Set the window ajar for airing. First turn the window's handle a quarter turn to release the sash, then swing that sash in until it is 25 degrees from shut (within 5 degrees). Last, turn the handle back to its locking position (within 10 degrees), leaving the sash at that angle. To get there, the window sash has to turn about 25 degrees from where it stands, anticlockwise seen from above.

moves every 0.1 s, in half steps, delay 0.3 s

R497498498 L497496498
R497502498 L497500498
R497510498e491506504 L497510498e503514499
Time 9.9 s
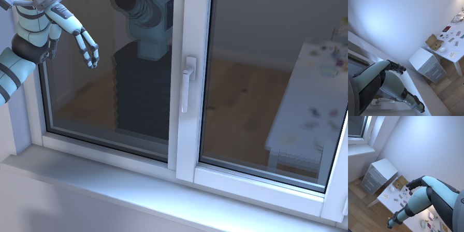C530 R419588389500600500593500463080t513490603i518589604m503590605e366571334 L452594469500600500407500537080t513510603i518411604m503411605e414608519

R497520498e485516505 L497520498e506528497
R497532498e487530506 L497532498e506540497
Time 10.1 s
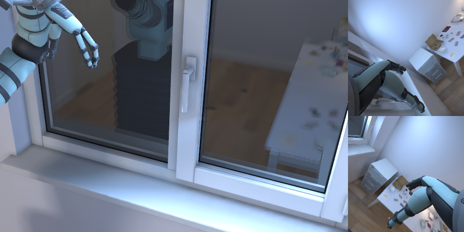C530 R419589389500600500593500463080t513490603i518589604m503590605e366571334 L452595469499600500407500537080t513510603i518411604m503411605e414608519

R499540497e491536504 L499542497e505546499
R499548497e494540499 L499550497e502552504
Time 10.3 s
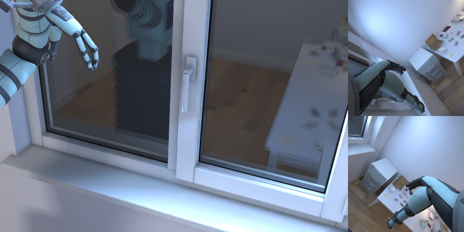C530 R419591389500600500593500463080t513490603i518589604m503590605e364573334 L452597469500600500407500537080t513510603i518411604m503411605e415611519

R498544496e496540500 L499544497e503548502
R497540498e497540501 L498540496e505544499
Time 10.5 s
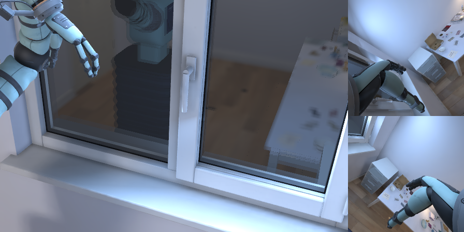C530 R419596389500600500593500463080t513490603i518589604m503590605e363577335 L452602469499600500407500537080t513510603i518411604m503411605e415616519

R497536498e498538503 L497534498e506542497
R498536496e499538502 L497534498e506542497
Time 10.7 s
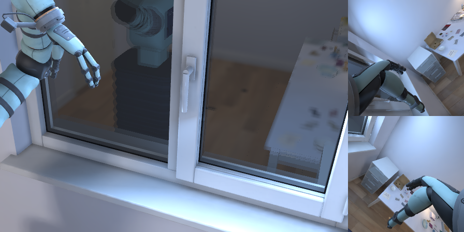C530 R419602389500600500593500463080t513490603i518589604m503590605e363581334 L452608469500600500407500537080t513510603i518411604m503411605e416622520

R497536498e502538501 L497538498e505542499
R497534498e501538503 L497536498e505540499
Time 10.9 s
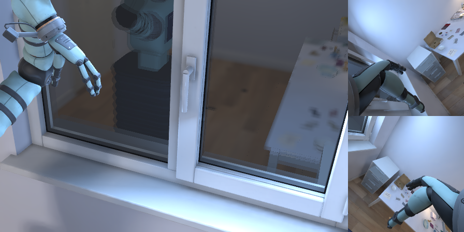C530 R419606389500600500593500463080t513490603i518589604m503590605e363584334 L452612469500600500407500537080t513510603i518411604m503411605e416624519

R497536498e501538503 L498534499e506540497
R497542498e503540499 L498540499e505544499
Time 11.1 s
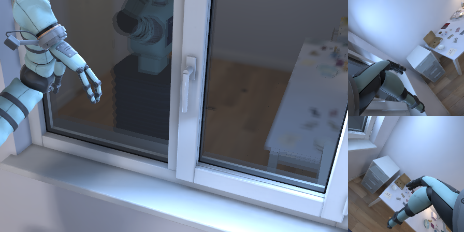C530 R419611388500600500593500463080t513490603i518589604m503590605e363590334 L452617469500600500407500537080t513510603i518411604m503411605e417631519

R497540498e503540499 L497540498e505544499
R498536499e503540502 L497534498e506540497
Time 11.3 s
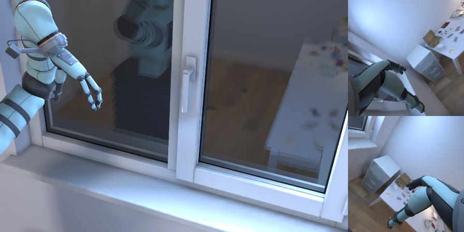C530 R419616388500600500593500463080t513490603i518589604m503590605e363595334 L452621469499600500407500537080t513510603i518411604m503411605e418636519

R497538498e503540502 L497536498e506542497
R494538499e503540499 L496538500e506544497
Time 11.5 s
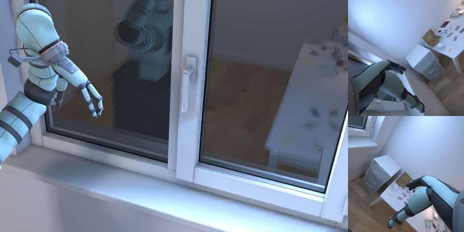C530 R419621388500600500593500463080t513490603i518589604m503590605e363599334 L453626469499600500407500537080t513510603i518411604m503411605e418641519

R494536499e503540499 L494538499e508544498
R496532500e501538503 L494532499e509540496
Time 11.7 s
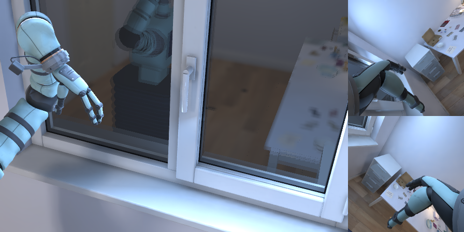C530 R420624388500600500593500463080t513490603i518589604m503590605e363601334 L453629469500600500407500537080t513510603i518411604m503411605e419643519

R496526500e499536506 L494524499e509534492
R493514500e497524505 L494514499e506522494
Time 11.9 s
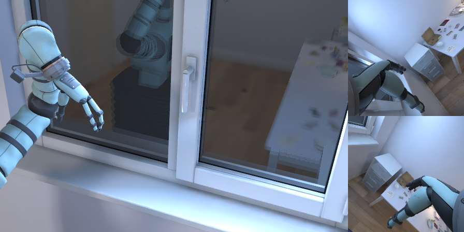C530 R419628388500600500593500463080t513490603i518589604m503590605e364606334 L453634469500600500407500537080t513510603i518411604m503411605e420648518

R491502499e498508503 L493502500
Re500498500
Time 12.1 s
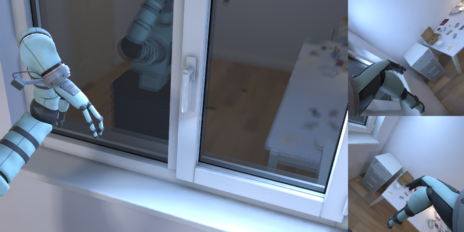C530 R419633389500600500593500463080t513490603i518589604m503590605e363612334 L452639469500600500407500537080t513510603i518411604m503411605e421655517

hold
hold
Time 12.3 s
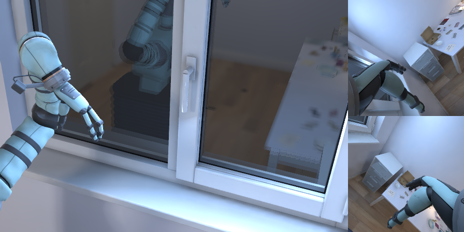C530 R419633389500600500593500463080t513490603i518589604m503590605e363613334 L452640469500600500407500537080t513510603i518411604m503411605e421656517

hold
Lt501500500i500499500
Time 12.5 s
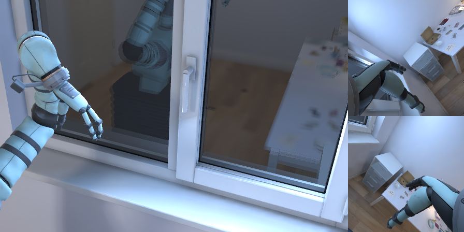C530 R418633389500600500593500463080t513490603i518589604m503590605e363613334 L452639469500600500407500537080t513510603i518411604m503411605e421656517

Lt517490502i501494498m500497500
Lt542465496i502486493m500488497
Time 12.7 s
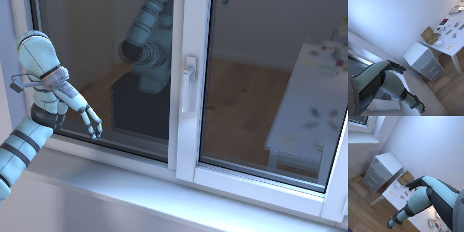C530 R418633389500600500593500463080t513490603i518589604m503590605e363613334 L451639469500600500407500537080t513510603i518411604m503411605e421656517

Lt550440481i504474483m500473491
Lt530424465i504476482m500467484
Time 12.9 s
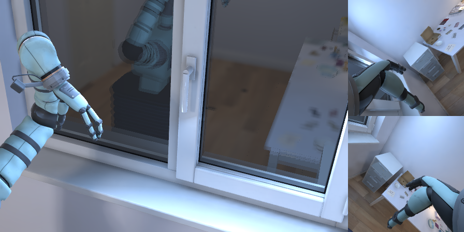C530 R419633389500600500593500463080t513490603i518589604m503590605e363613334 L452639469499600500407500537080t516509604i518410604m503410605e421656517

Lt497431462m500474484
Lt481456475i501493493m500488490
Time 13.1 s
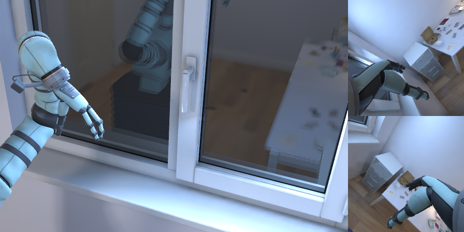C530 R419633389500600500593500463080t513490603i518589604m503590605e363613334 L452639469500600500407500537072t552483601i520397598m503398603e421656517

Lt483481490m500495494
Li499506504m500502501
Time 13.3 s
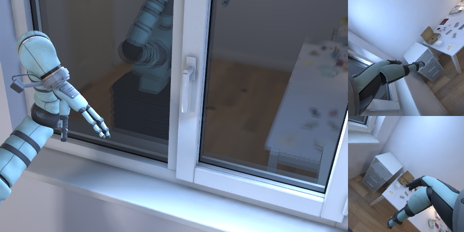C530 R419633389500600500593500463080t513490603i518589604m503590605e363613334 L452639469500600500407500537049t568445581i522386588m503380594e421656517

Lt499500500i498526511m501518511
Lt503503502i498543507m501541513
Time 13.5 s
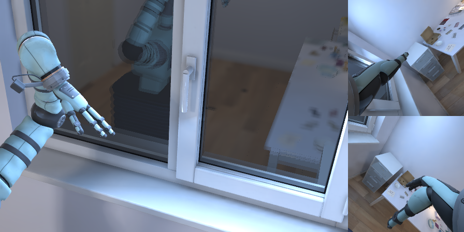C530 R419633389500600500593500463080t513490603i518589604m503590605e363613334 L452639469500600500407500537027t554417565i522383585m503373588e421656517

Lt503504503i498539499m501549504
Lt504504502m500536497
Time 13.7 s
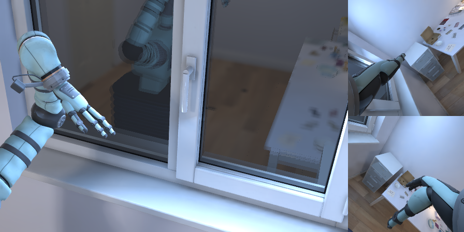C530 R419633389500600500593500463080t513490603i518589604m503590605e363613334 L452639469499600500407500537022t550415564i522386588m503374588e421656517

hold
Li500504497m500507496
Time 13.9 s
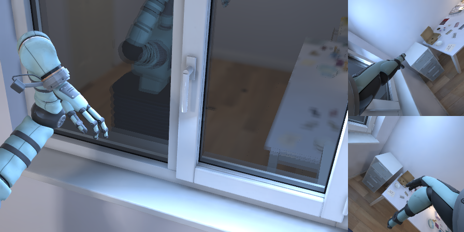C530 R419633389500600500593500463080t513490603i518589604m503590605e363613334 L452639469500600500407500537000t551417565i520416595m504401600e421656517

hold
L497496498501502498500i500502498
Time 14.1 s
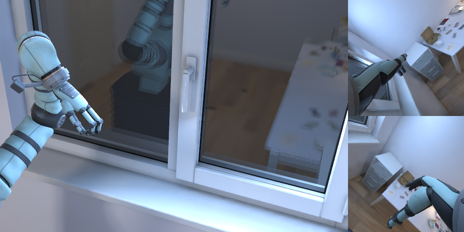C530 R419633389500600500593500463080t513490603i518589604m503590605e363613334 L452639469500600500407500537000t553419566i519429591m504425596e421656517

L503496499507512495500
L509498501518526489500
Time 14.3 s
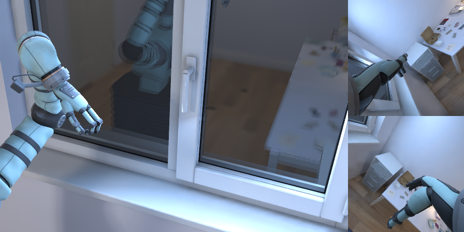C530 R419633389500600500593500463080t513490603i518589604m503590605e363613334 L452639469500600500407500537000t554420567i519431589m504428594e421656517

L517500503527544481500e493502505
L524498502533562471500e488504509
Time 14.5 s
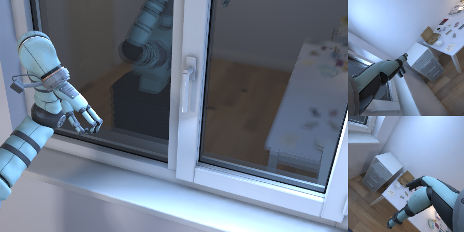C530 R419633389500600500593500463080t513490603i518589604m503590605e363613334 L452639469501600501408500538000t554420566i519432588m504429593e421656517

R496498500 L527496502534574462500
L530496501530580457500
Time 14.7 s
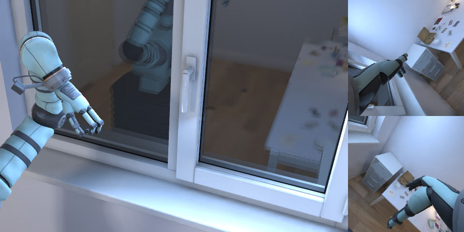C530 R419633389500600500593500463080t513490603i518589604m503590605e363613334 L455640470509599512416501555000t554420566i519432588m504429593e421656517

L529496498522578455500
L527492497515572451500
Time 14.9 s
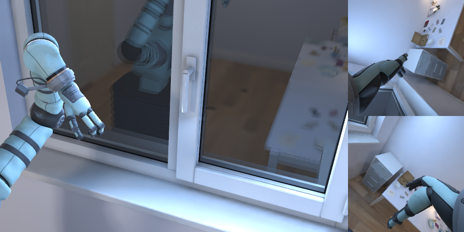C530 R419633389500600500593500463080t513490603i518589604m503590605e363613334 L459639470527594520435502576000t554420567i519432588m504429593e419657519

L527490497507568448500
L526488495499564446500
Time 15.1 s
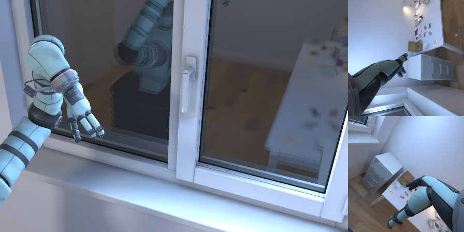C530 R419633389500600500593500463080t513490603i518589604m503590605e363613334 L463639471547586517462503592000t554420567i519432588m504429593e416659522

L526486495488556445500
L528484496482550443500e460534521
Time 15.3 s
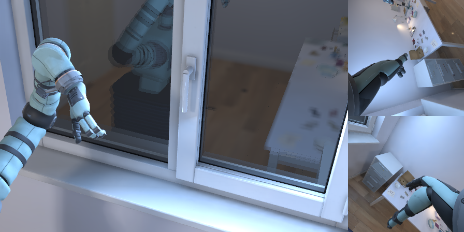C530 R419633389500600500593500463080t513490603i518589604m503590605e363613334 L466638470562578509481504598000t554420567i519432588m504429593e413660523

L529482498475540439500e471538518
L531480499468530440500
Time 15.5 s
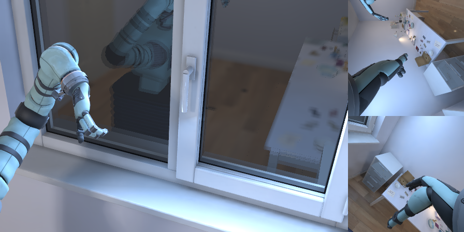C530 R419633389500600500593500463080t513490603i518589604m503590605e363613334 L471637469579560486511508599000t554420567i519432588m504429593e404664527

L533478503461516440500
L535478507455504442500
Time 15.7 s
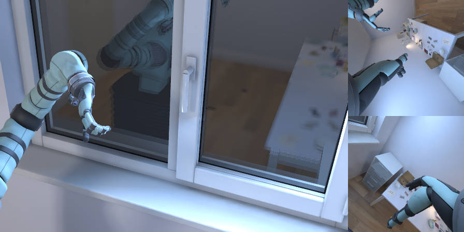C530 R419633389500600500593500463080t513490603i518589604m503590605e363613334 L474635469585544472525511596000t554420567i519432588m504429593e402666528

L537478512453488449500
L539480516455474458500
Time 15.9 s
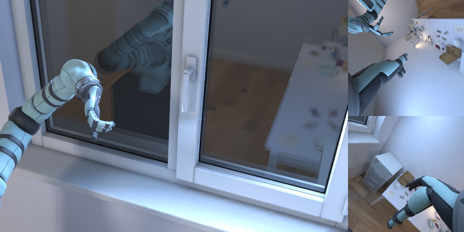C530 R419633389500600500593500463080t513490603i518589604m503590605e363613334 L478632469589520460537516591000t554420567i519432588m504429593e399670530

L538486518462464471500e519560499
L537490517467458481500e526550495
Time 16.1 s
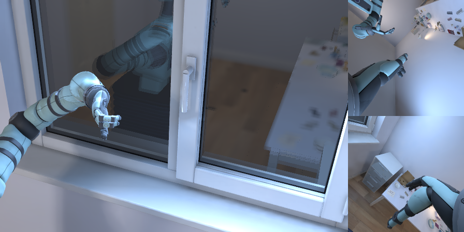C530 R419633389500600500593500463080t513490603i518589604m503590605e363613334 L482629470591493459541523588000t554420567i519432588m504429593e398675531

L536492518474456489500
L532496521479452497500
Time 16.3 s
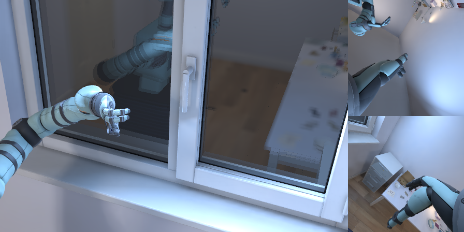C530 R419633389500600500593500463080t513490603i518589604m503590605e363613334 L487627473593474473535532588000t554420567i519432588m504429593e399681531

L529498522483452502500
L526498522488452505500e503458499
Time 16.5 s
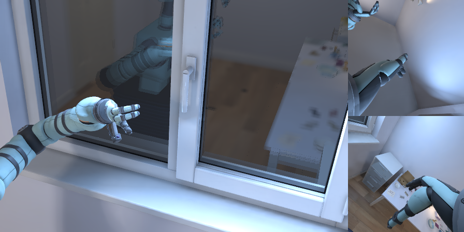C530 R419633389500600500593500463080t513490603i518589604m503590605e363613334 L492626476594467492522541588000t554420567i519432588m504429593e402687531

L526500522491450511500
L529506522494448518500
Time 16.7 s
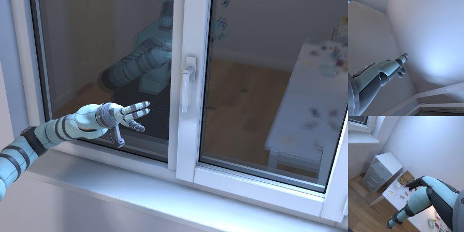C530 R419633389500600500593500463080t513490603i518589604m503590605e363614335 L497627480593467516502549587000t554420567i519432588m504429593e405687530

L531510523500444523500
L530512524505442531500
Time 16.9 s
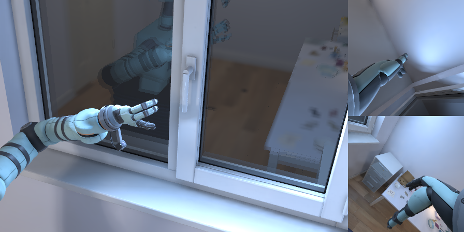C530 R419633389500600500593500463080t513490603i518589604m503590605e363613334 L499627483591470530489551585000t554420567i519432588m504429593e405684530

L529516526510442538500
L528518528513442545500
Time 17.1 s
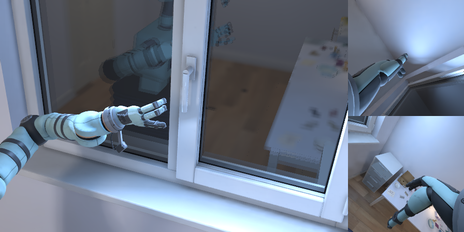C530 R418633389500600500593500463080t513490603i518589604m503590605e363613334 L503629486585478548468551580000t554420567i519432588m504429593e406677530

L522516526517448547500
L516514523518456545500
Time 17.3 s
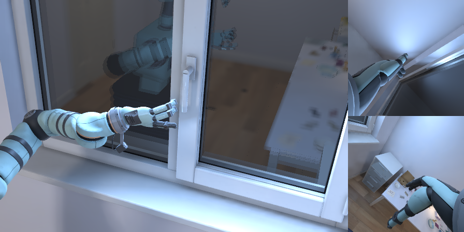C530 R419633389500600500593500463080t513490603i518589604m503590605e363613334 L506631490575487565445543572000t554420567i519432588m504429593e410672527

L512510516515468539500
L507506508509478528500
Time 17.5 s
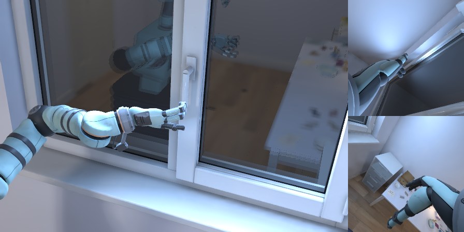C530 R419633389500600500593500463080t513490603i518589604m503590605e363613335 L509635495558496582421523557000t554420567i519432588m504429593e417663522

L502500504504490514500
L497496501501498503500
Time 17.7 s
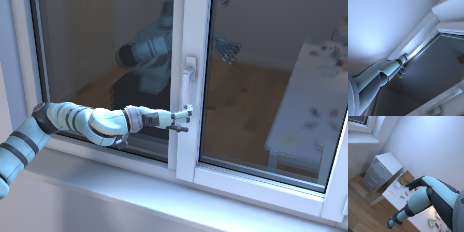C530 R419633389500600500593500463080t513490603i518589604m503590605e363613335 L511637498547499588412506547000t554420567i519432588m504429593e421660519

hold
hold
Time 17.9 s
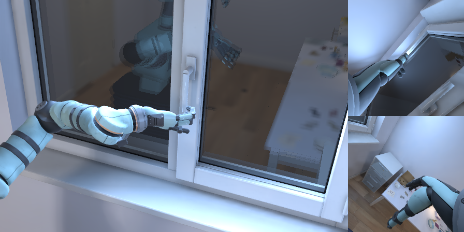C530 R419633389500600500593500463080t513490603i518589604m503590605e363613335 L511638498543500590410500543000t554420567i519432588m504429593e422658518

hold
L498496496
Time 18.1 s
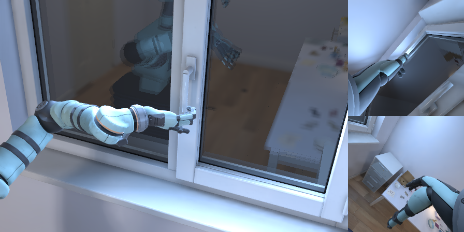C530 R419633389500600500593500463080t513490603i518589604m503590605e363613335 L511638499543500590410500543000t554420567i519432588m504429593e423658517

L498494496
L495492497e499492497
hold
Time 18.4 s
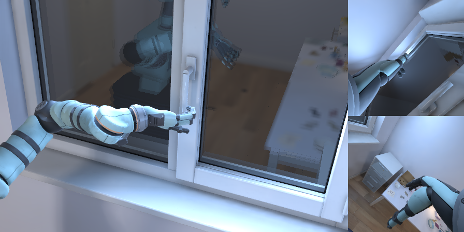C530 R419633389500600500593500463080t513490603i518589604m503590605e363613335 L511638499543500590410500543000t554420567i519432588m504429593e423658517

L495494497
hold
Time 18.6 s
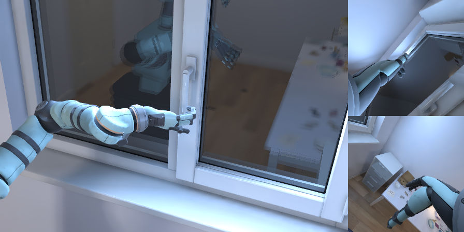C530 R419633389500600500593500463080t513490603i518589604m503590605e363613335 L511637498543500590410500543000t554420567i519432588m504429593e423658517

hold
L501508522i500505496m500505496
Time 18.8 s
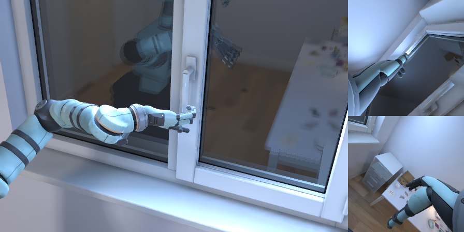C530 R419633389500600500593500463080t513490603i518589604m503590605e363613334 L511637498543500590410500543000t554420567i519432588m504429593e422657517

L505522547500502500500i500506496m500506496
L509530568500504500500t498499500i500506496m500506496
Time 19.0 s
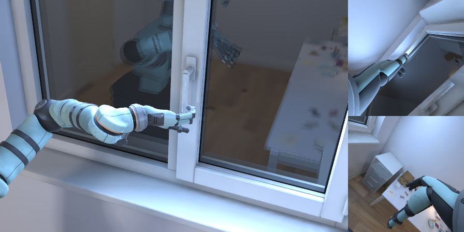C530 R419633389500600500593500463080t513490603i518589604m503590605e363613334 L511637498543500590410500543000t554420567i519432588m504429593e422657517

L513534581499504502500t500500501i500502501m500502501
L515532590499506502500
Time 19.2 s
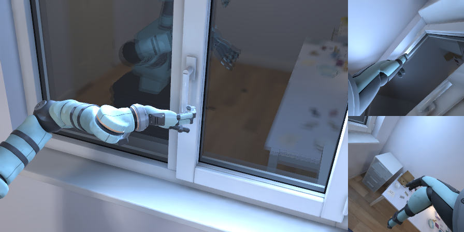C530 R419633388500600500593500463080t513490603i518589604m503590605e363613334 L512640503543500590410500543000t554420567i519436585m504433590e420660520

L516526588500508500500
L512514574500506500500
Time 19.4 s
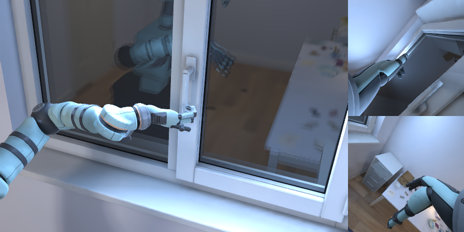C530 R419633389500600500593500463080t513490603i518589604m503590605e363613334 L513643510544500590410500544000t554419567i519438584m504435589e419662521

L508506558i500505496m500506496
L504502544500502500500i499509493m500510492e494516506
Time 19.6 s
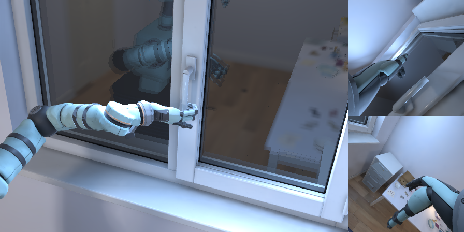C530 R419633389500600500593500463080t513490603i518589604m503590605e363613334 L516647523547501588412500547000t554420567i519438586m504435591e413668526

L499498534i499509493m500510492
L498496524i500499501m500509491
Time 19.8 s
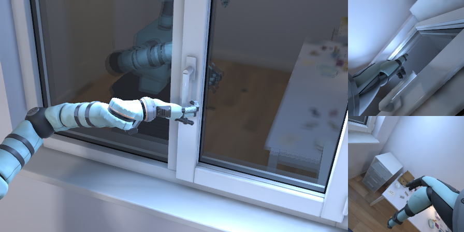C530 R419633389500600500593500463080t513490603i518589604m503590605e363613334 L517648528548501588412499548000t554420567i519438586m504435591e412669526

L496496514m500508491
L495494509m500507491
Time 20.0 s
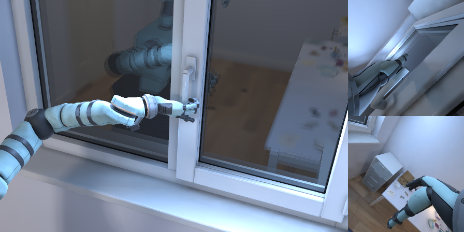C530 R419633389500600500593500463080t513490603i518589604m503590605e363613334 L518649533549501587413499549000t554420567i519445580m504444584e411671527

Lm500506490
Li500502499m500503495
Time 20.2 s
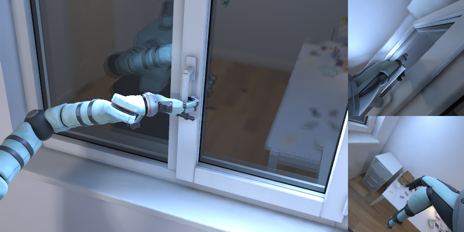C530 R419633388500600500593500463080t513490603i518589604m503590605e363613334 L518649534549501587413499549000t555419566i519443583m504449579e411671527

Li500503498m500501499
Li500504497m500501498
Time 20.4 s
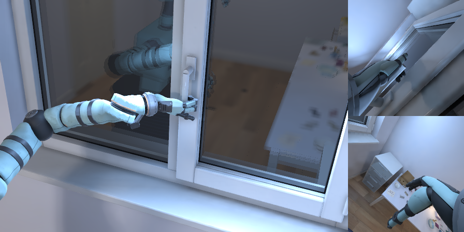C530 R419633388500600500593500463080t513490603i518589604m503590605e363613335 L518649534549501587413499549000t555419566i519441584m504453574e410671527

Li500505496m500501497
Li500505496m500502496
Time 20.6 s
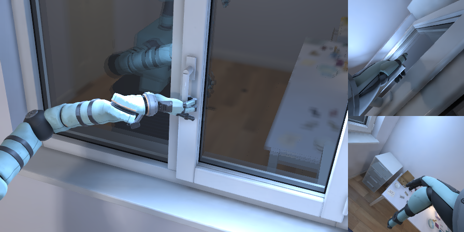C530 R419633388500600500593500463080t513490603i518589604m503590605e363613335 L518649535549501587413500549000t555419565i519443583m504454572e410671527

Li500505495m500502496
Li500505495m500502496
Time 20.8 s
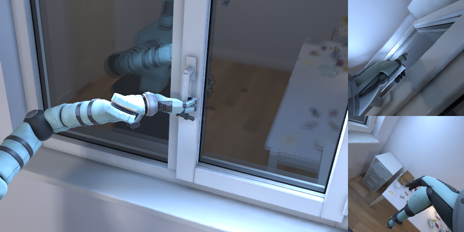C530 R419633388500600500593500463080t513490603i518589604m503590605e363613335 L518649535549501587413500549000t555419565i519445581m504454572e410671527

Lm500502496
Li500503496m500501496
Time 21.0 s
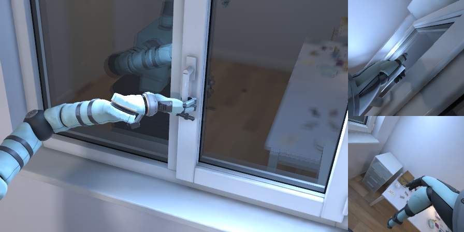C530 R419633388500600500593500463080t513490603i518589604m503590605e363613335 L518649535549502587413500549000t555419565i519449578m504456569e410671527

L494496506i500503496m500501496
Lm500501496
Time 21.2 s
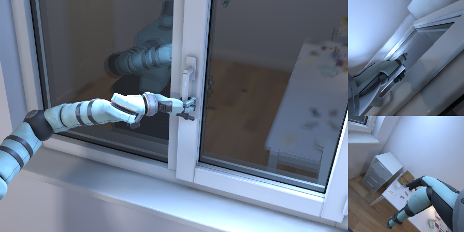C530 R419633388500600500593500463080t513490603i518589604m503590605e363613335 L518649535549502587413500549000t555419565i519451575m504457567e410671527

Li499502496m500501496
Li499502496m500501496
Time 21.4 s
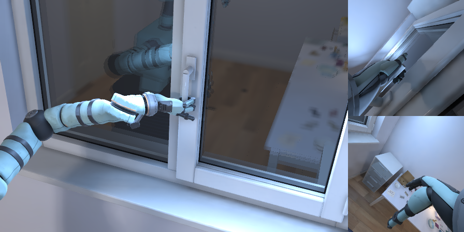C530 R419633388500600500593500463080t513490603i518589604m503590605e363613335 L518649535549502587413500549000t555419565i519452573m504458566e410671527

Li500502496m500501496
L497494505i500502496m500500496
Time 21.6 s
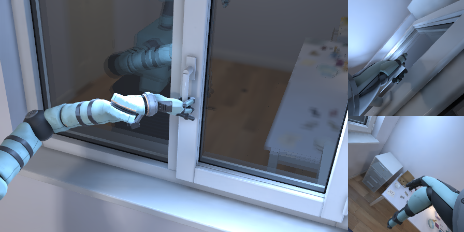C530 R419633388500600500593500463080t513490603i518589604m503590605e363613335 L518649535549502587413500549000t554418565i519454571m504459563e410672527

L501494505i500502496m500500496
L502496504i500502496m500500496
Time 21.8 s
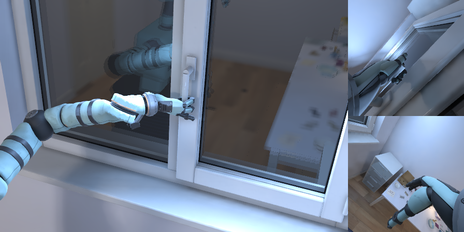C530 R419633388500600500593500463080t513490603i518589604m503590605e363613335 L518649535549502587413500549000t554418565i518456570m504459562e410672527

L504496505t499501502i500502496m500500496
L507496504i500502496m500500496
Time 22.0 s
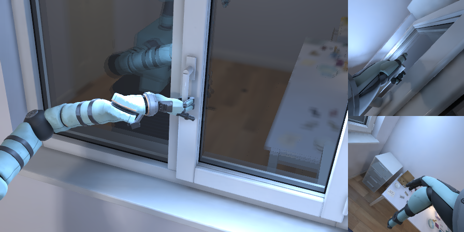C530 R419633388500600500593500463080t513490603i518589604m503590605e363613335 L518649535549502587413499549000t555418565i519457568m504459561e410671527

L510496503i500501496m500500496
Li500501496m500500496
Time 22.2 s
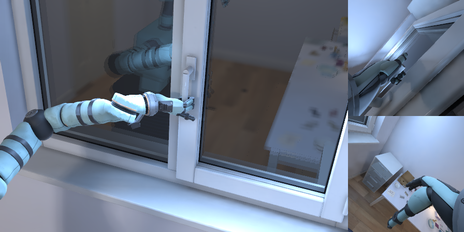C530 R418633388500600500593500463080t513490603i518589604m503590605e363613335 L518649535549502587413499549000t556419565i518458566m504460559e411671527

Li500501496m500500496
Li500501496m500500496
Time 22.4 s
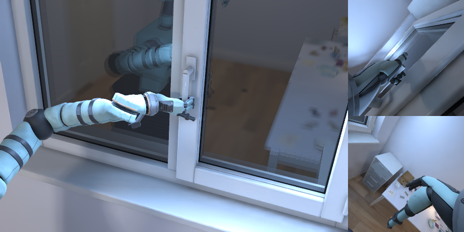C530 R418633388500600500593500463080t513490603i518589604m503590605e363613335 L518649535550502587413499550000t556419565i518460565m504460558e411671527

Li500501496
L503496502501496498500i500501496m500500496
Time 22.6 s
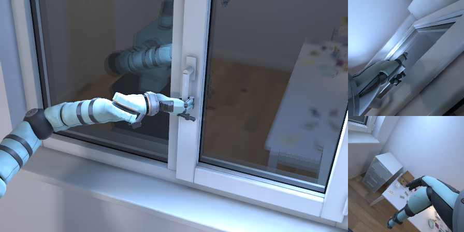C530 R418633389500600500593500463080t513490603i518589604m503590605e363613335 L519649535550502587413499550000t556419565i518461563m504461557e411670527

L506496501499496495500i500501496
L512496500497498489500i500501496m500499496
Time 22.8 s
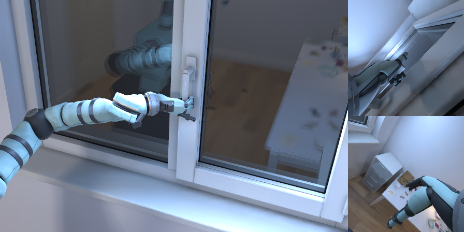C530 R418633389500600500593500463080t513490603i518589604m503590605e363613335 L519649535550502586413499550000t557419565i518462563m504462556e411670527

L516494496497498485500i500500496m500499496
L524494491495496481500i501500496m500499496
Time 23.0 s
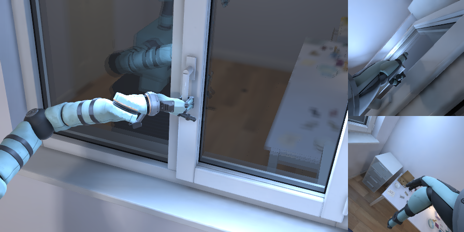C530 R418633389500600500593500463080t513490603i518589604m503590605e363613335 L519649535550502587413501550000t557420565i518463561m504463555e412670527

L533492487493496477500i501500496m500499496
L542490480490496473500i501500496m500499496
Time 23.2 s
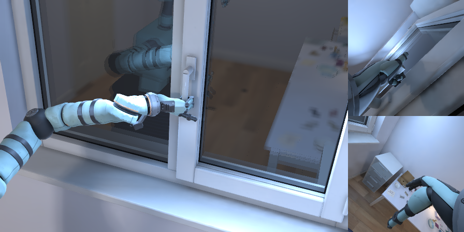C530 R418633389500600500593500463080t513490603i518589604m503590605e363613335 L520649535551501586414506550000t558420565i518464559m504463553e412670527

L554486476488494465500i500499495m500499496
L562482469485494459500i500499495m500499496
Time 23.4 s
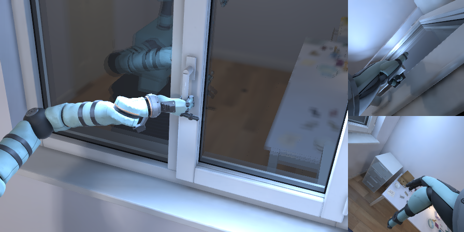C530 R417633390500600500593500463080t513490603i518589604m503590605e363613335 L520649535551501586414513550000t558420565i518466558m504464552e412670526

L562474469482494452500i500498495m500498496
L557466470477494447500i500498494m500498496
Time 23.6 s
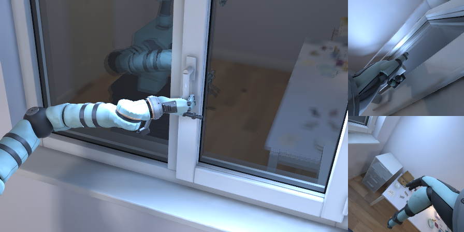C530 R416633390501600500593499463080t513490603i518589604m503590605e363613334 L523648534551499586417524550000t558421566i519468557m504466550e413669526

R504500493 L550460474474494445500m500497496
L545456475473496447500i500498495
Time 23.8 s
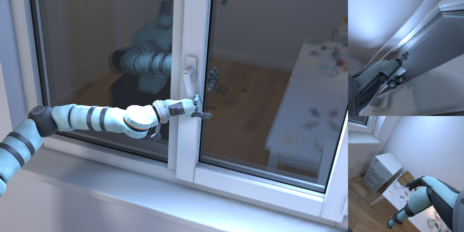C530 R417633389500600500593500463080t513490603i518589604m503590605e363613334 L528647532551496586422540548000t557420565i519469556m504467549e417667524

L540450475473496447500e566476439
L535446476471498446500e569480434
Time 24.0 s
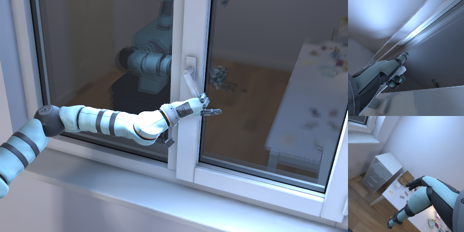C530 R418633389500600500593500463080t513490603i518589604m503590605e363613334 L534644530551494586435563543000t557420565i519470554m504468547e424663518

L529440478470500448500e567488433
L523438481470500448500e566496430
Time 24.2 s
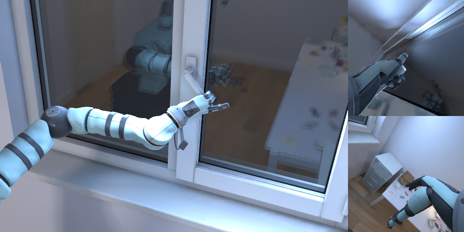C530 R418633389500600500593500463080t513490603i518589604m503590605e363613334 L537641529552493585446574539000t557420566i518471553m504468547e427662516

L515434483471498446500e566502423
L506434485472498449500
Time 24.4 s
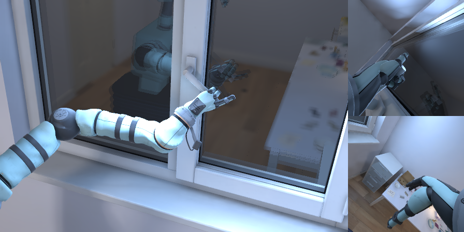C530 R419633389500600500593500463080t513490603i518589604m503590605e363613334 L541636527552490584467589531000t557420566i518471552m504468546e436660508

L500442488476496458500
L495452488479494469500
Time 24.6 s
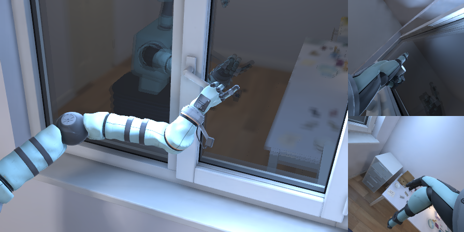C530 R419633389500600500593500463080t513490603i518589604m503590605e363613334 L543632527552487584482595525000t556420566i518471552m504468545e439660506

L489466480486492485500
L484482468492488498500
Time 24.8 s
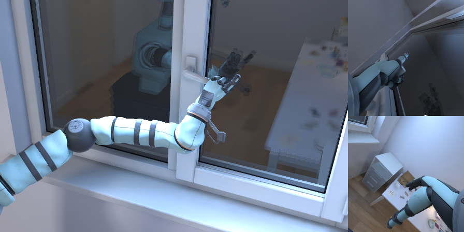C530 R419633389500600500593500463080t513490603i518589604m503590605e363613334 L544626526551483584504598517000t556420566i518471552m504468545e447662496

L477492447496484507500
L474498429497480512500
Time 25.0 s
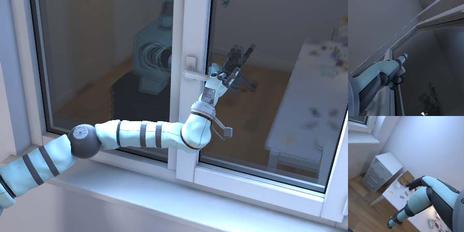C530 R419633389500600500593500463080t513490603i518589604m503590605e363613334 L544625526549482585511598514000t555420566i518471552m504468545e449662493

L475498411497476510500
L478498404495474504500e526498448
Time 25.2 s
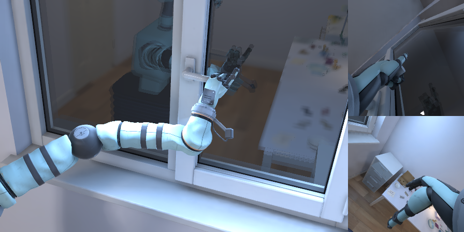C530 R419633390500600500593500463080t513490603i518589604m503590605e362613334 L543625524547483587510598515000t555419566i518470552m504467545e449662493

L482496399496474502500e529500434
L487496402499474502500e534506422
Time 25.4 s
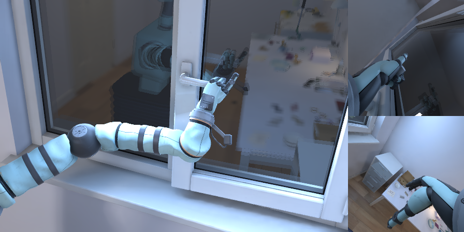C530 R418633389500600500593500463080t513490603i518589604m503590605e362613334 L540625513539484591504599515000t554419566i518469552m504467546e450662492

L493496413499478502500
L497496426497482501500
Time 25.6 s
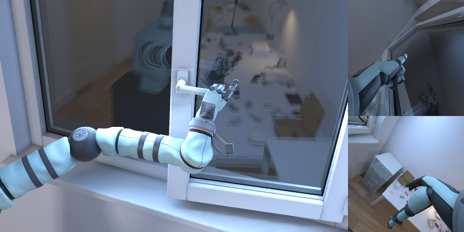C530 R419633388500600500593500463080t513490603i518589604m503590605e363613334 L538625503531485594502599515000t554419566i518469552m504467545e452661486

L497496445497486501500
L498498464499490502500
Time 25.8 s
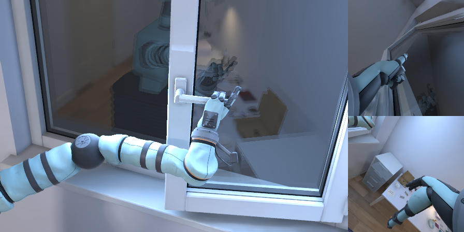C530 R419633389500600500593500463080t513490603i518589604m503590605e363613334 L538625496525485596501599515000t554419567i518469552m504467545e454662482

L497506482500492507500
L494516494498496515500i500498498
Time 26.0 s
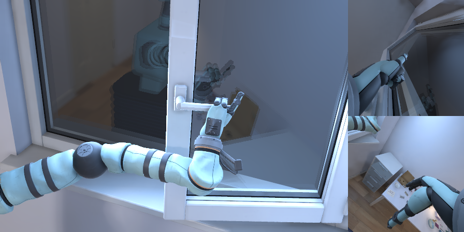C530 R419633389500600500593500463080t513490603i518589604m503590605e363613335 L538625488519486597499599515000t554419567i518469551m504467545e458664472

L491530499498496527500m500498499
L488546500501496538500
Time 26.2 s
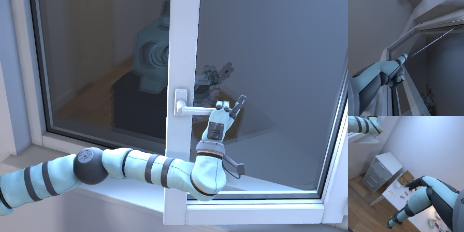C530 R419633388500600500593500463080t513490603i518589604m503590605e363613335 L538626485517486598497599515000t554419566i519468552m504466545e458664470

L479558500506494550500i500499496m500498498e481492565
L469560501508492558500
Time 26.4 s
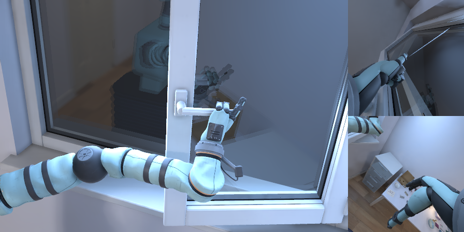C530 R418633388500600500593500463080t513490603i518589604m503590605e363613335 L537628485516490598488599512000t554419566i519467553m504465546e457663473

L462556501510490562500
L456548500512490563500m500498497
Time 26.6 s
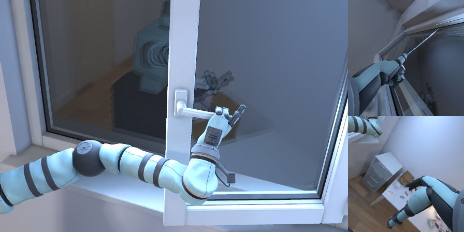C530 R419634388500600500593500463080t513490603i518589604m503590605e363613335 L536632485516494599475596510000t554419566i518467553m504465546e456663476

L450542499515492562500
L444536500517492563500e469486545
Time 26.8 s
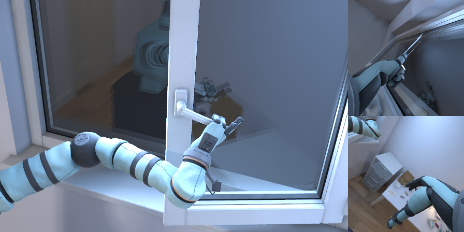C530 R419634388500600500593500463080t513490603i518589604m503590605e363613335 L533638485514497599454588509000t554418565i518466552m504464547e454661483

L438528499516494565500
L437522498514498564500
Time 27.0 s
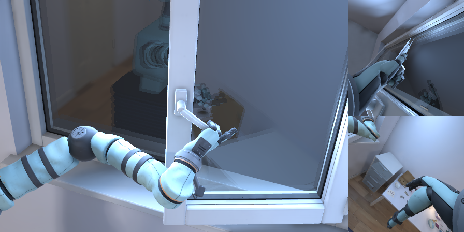C530 R419634388500600500593500463080t513490603i518589604m503590605e363613335 L530642485511499599434575508000t553418565i518466552m504464547e451660489

L433514496511500564500
L431508495510502562500
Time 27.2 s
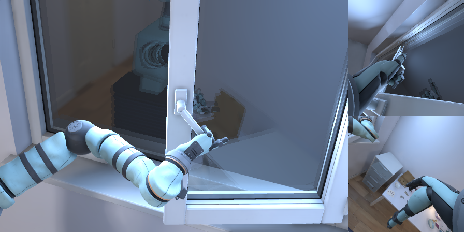C530 R419634389499600500593501463080t513490603i518589604m503590605e363613335 L523646486508500600415551507000t553417564i518466553m504464548e446657495

L438502492509504552500
L448496490509504540500
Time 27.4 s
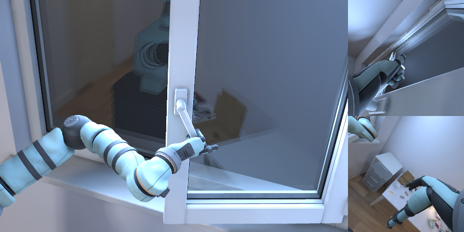C530 R420634389499600500593501463080t513490603i518589604m503590605e363613335 L520648486508502600407536507000t552416564i518466553m504464548e444657497

L461494491510506522500
L473494491511506509500
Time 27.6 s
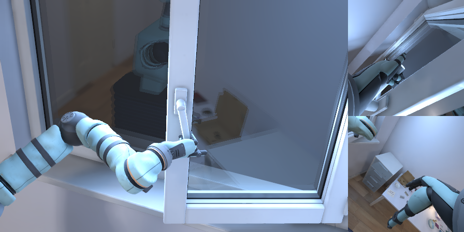C530 R420634389499600500593501463080t513490603i518589604m503590605e362613334 L514649486507505600401510507000t552416564i518466553m504464548e441655500

hold
hold
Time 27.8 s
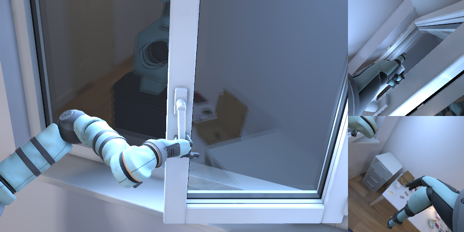C530 R420634389499600500593501463080t513490603i518589604m503590605e362613334 L512649486507506600400501506000t552416564i518466553m504464548e440655500

L480494491t501502502i500500494m500499494
L482494492i500501504m500502505
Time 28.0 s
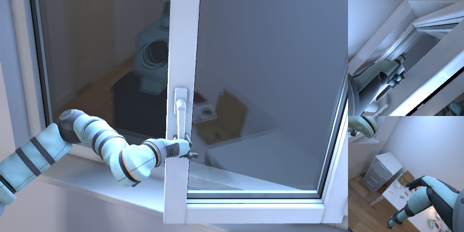C530 R420634389499600500593500463080t513490603i518589604m503590605e362613334 L512649486506505600400501506000t552416563i519466553m504464548e440654500

L483494490i500490523m500495526
L484494491t502503503i501471533m500473542
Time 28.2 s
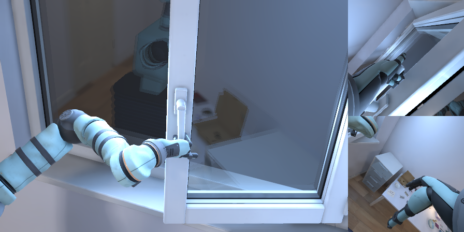C530 R420634389499600500593500463080t513490603i518589604m503590605e362613334 L512649486506505600400501506000t552416563i519466553m504464548e440654500

Li501468528m500460538
L498498496t502503503m500470521
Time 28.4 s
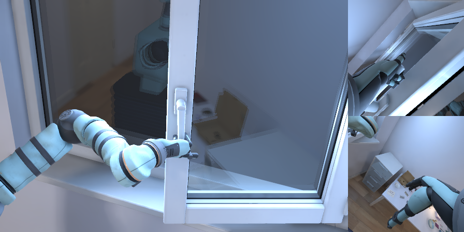C530 R419633389500600500593500463080t513490603i518589604m503590605e362613334 L511649485506504600400500506000t551416563i518466560m504466555e440654500

L506502490t502503503i500488504m500486506
L508500479t501502502i500495501m500495501
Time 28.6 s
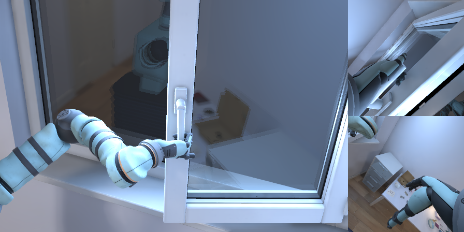C530 R418633388500600500593500463080t513490603i518589604m503590605e362613334 L510648485508502600400500508000t553418565i519452580m504455581e440655500

L504498458e515488470
L501494438t500500499e522484455
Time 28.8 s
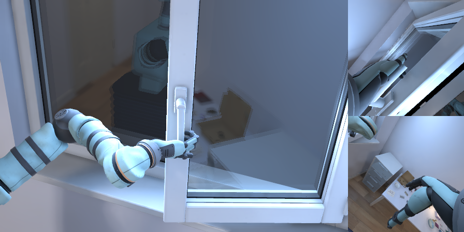C530 R418633389500600500593500463080t513490603i518589604m503590605e363613335 L510649484509502600400500509000t554419567i519435588m504432593e441655500

L499492423e527486442
L499494414e529488431
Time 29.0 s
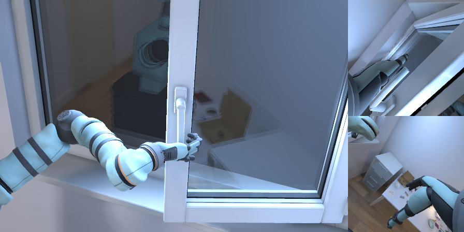C530 R419634389500600500593500463080t513490603i518589604m503590605e363613335 L512649482509502600400499509000t554420568i519433588m504431593e441655499

L503496411
L504498414
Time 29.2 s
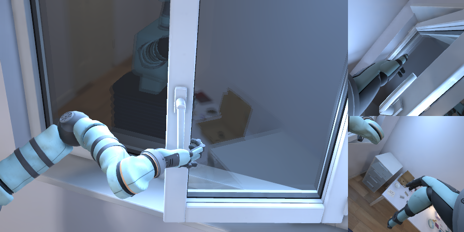C530 R419633389500600500593500463080t513490603i518589604m503590605e363613334 L512649472509501600400499509000t554420567i519433588m504429593e445652491

L501498431
L499498451e507488453
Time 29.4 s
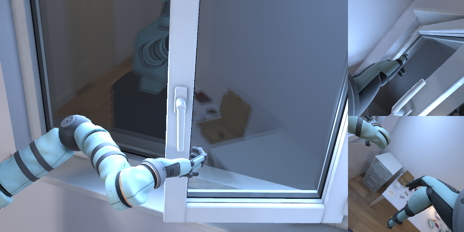C530 R418633389500600500593500463080t513490603i518589604m503590605e363613335 L513648462509501600400500509000t554420567i519433588m504429593e449651482

L496496475
hold
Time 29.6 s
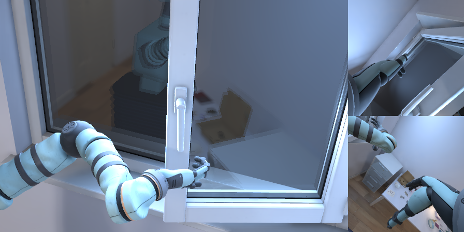C530 R419633389500600500593500463080t513490603i518589604m503590605e363613335 L514649455509501600400499509000t554420567i519433588m504429593e450650478

hold
L497498501
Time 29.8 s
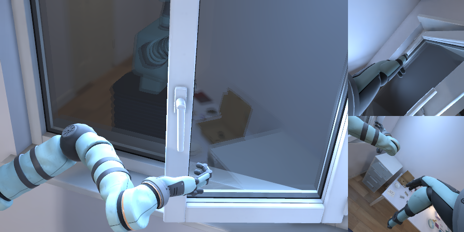C530 R419633389500600500593500463080t513490603i518589604m503590605e363613335 L514649451509501600400499509000t554420567i519433588m504429593e451648472

hold
L497498498
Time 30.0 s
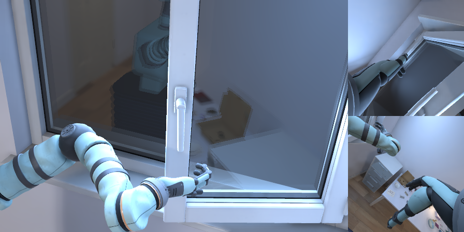C530 R418633389500600500593500463080t513490603i518589604m503590605e363613335 L514649451509501600400500509000t554420567i519433588m504429593e451648472

hold
hold
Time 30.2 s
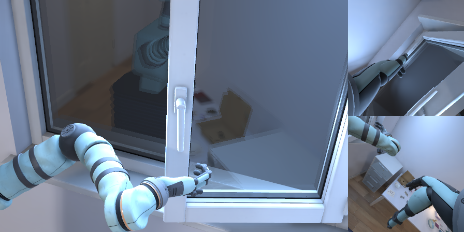C530 R419633389500600500593500463080t513490603i518589604m503590605e363613335 L514649451509501600400499509000t554420567i519433588m504429593e451648472

hold
hold
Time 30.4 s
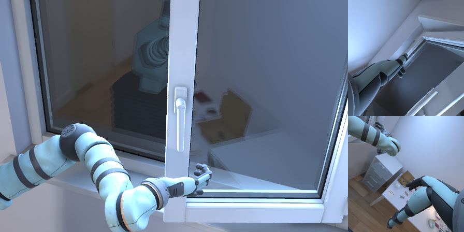C530 R419633389500600500593500463080t513490603i518589604m503590605e363613335 L514649451509501600400499509000t554420567i519433588m504429593e451648472

hold
hold
hold
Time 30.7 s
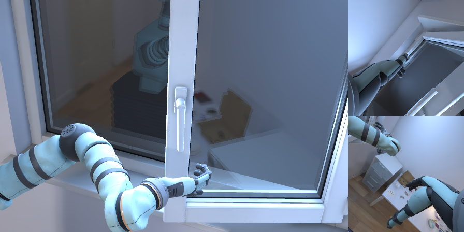C530 R419633389500600500593500463080t513490603i518589604m503590605e363613335 L514649451509501600400499509000t554420567i519433588m504429593e451648472

hold
hold
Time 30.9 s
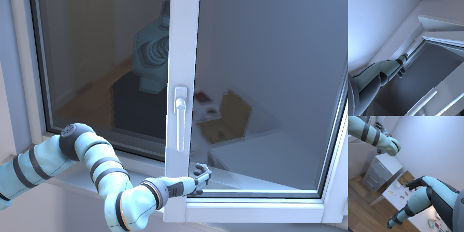C530 R419633389500600500593500463080t513490603i518589604m503590605e363613335 L514649451509501600400499509000t554420567i519433588m504429593e451648472

hold
hold
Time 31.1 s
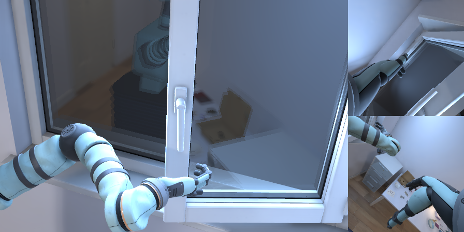C530 R419633389500600500593500463080t513490603i518589604m503590605e363613335 L514649451509501600400499509000t554420567i519433588m504429593e451648472

hold
hold
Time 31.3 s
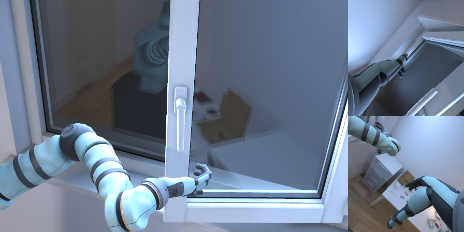C530 R419633389500600500593500463080t513490603i518589604m503590605e363613335 L514649451509501600400499509000t554420567i519433588m504429593e451648472

done
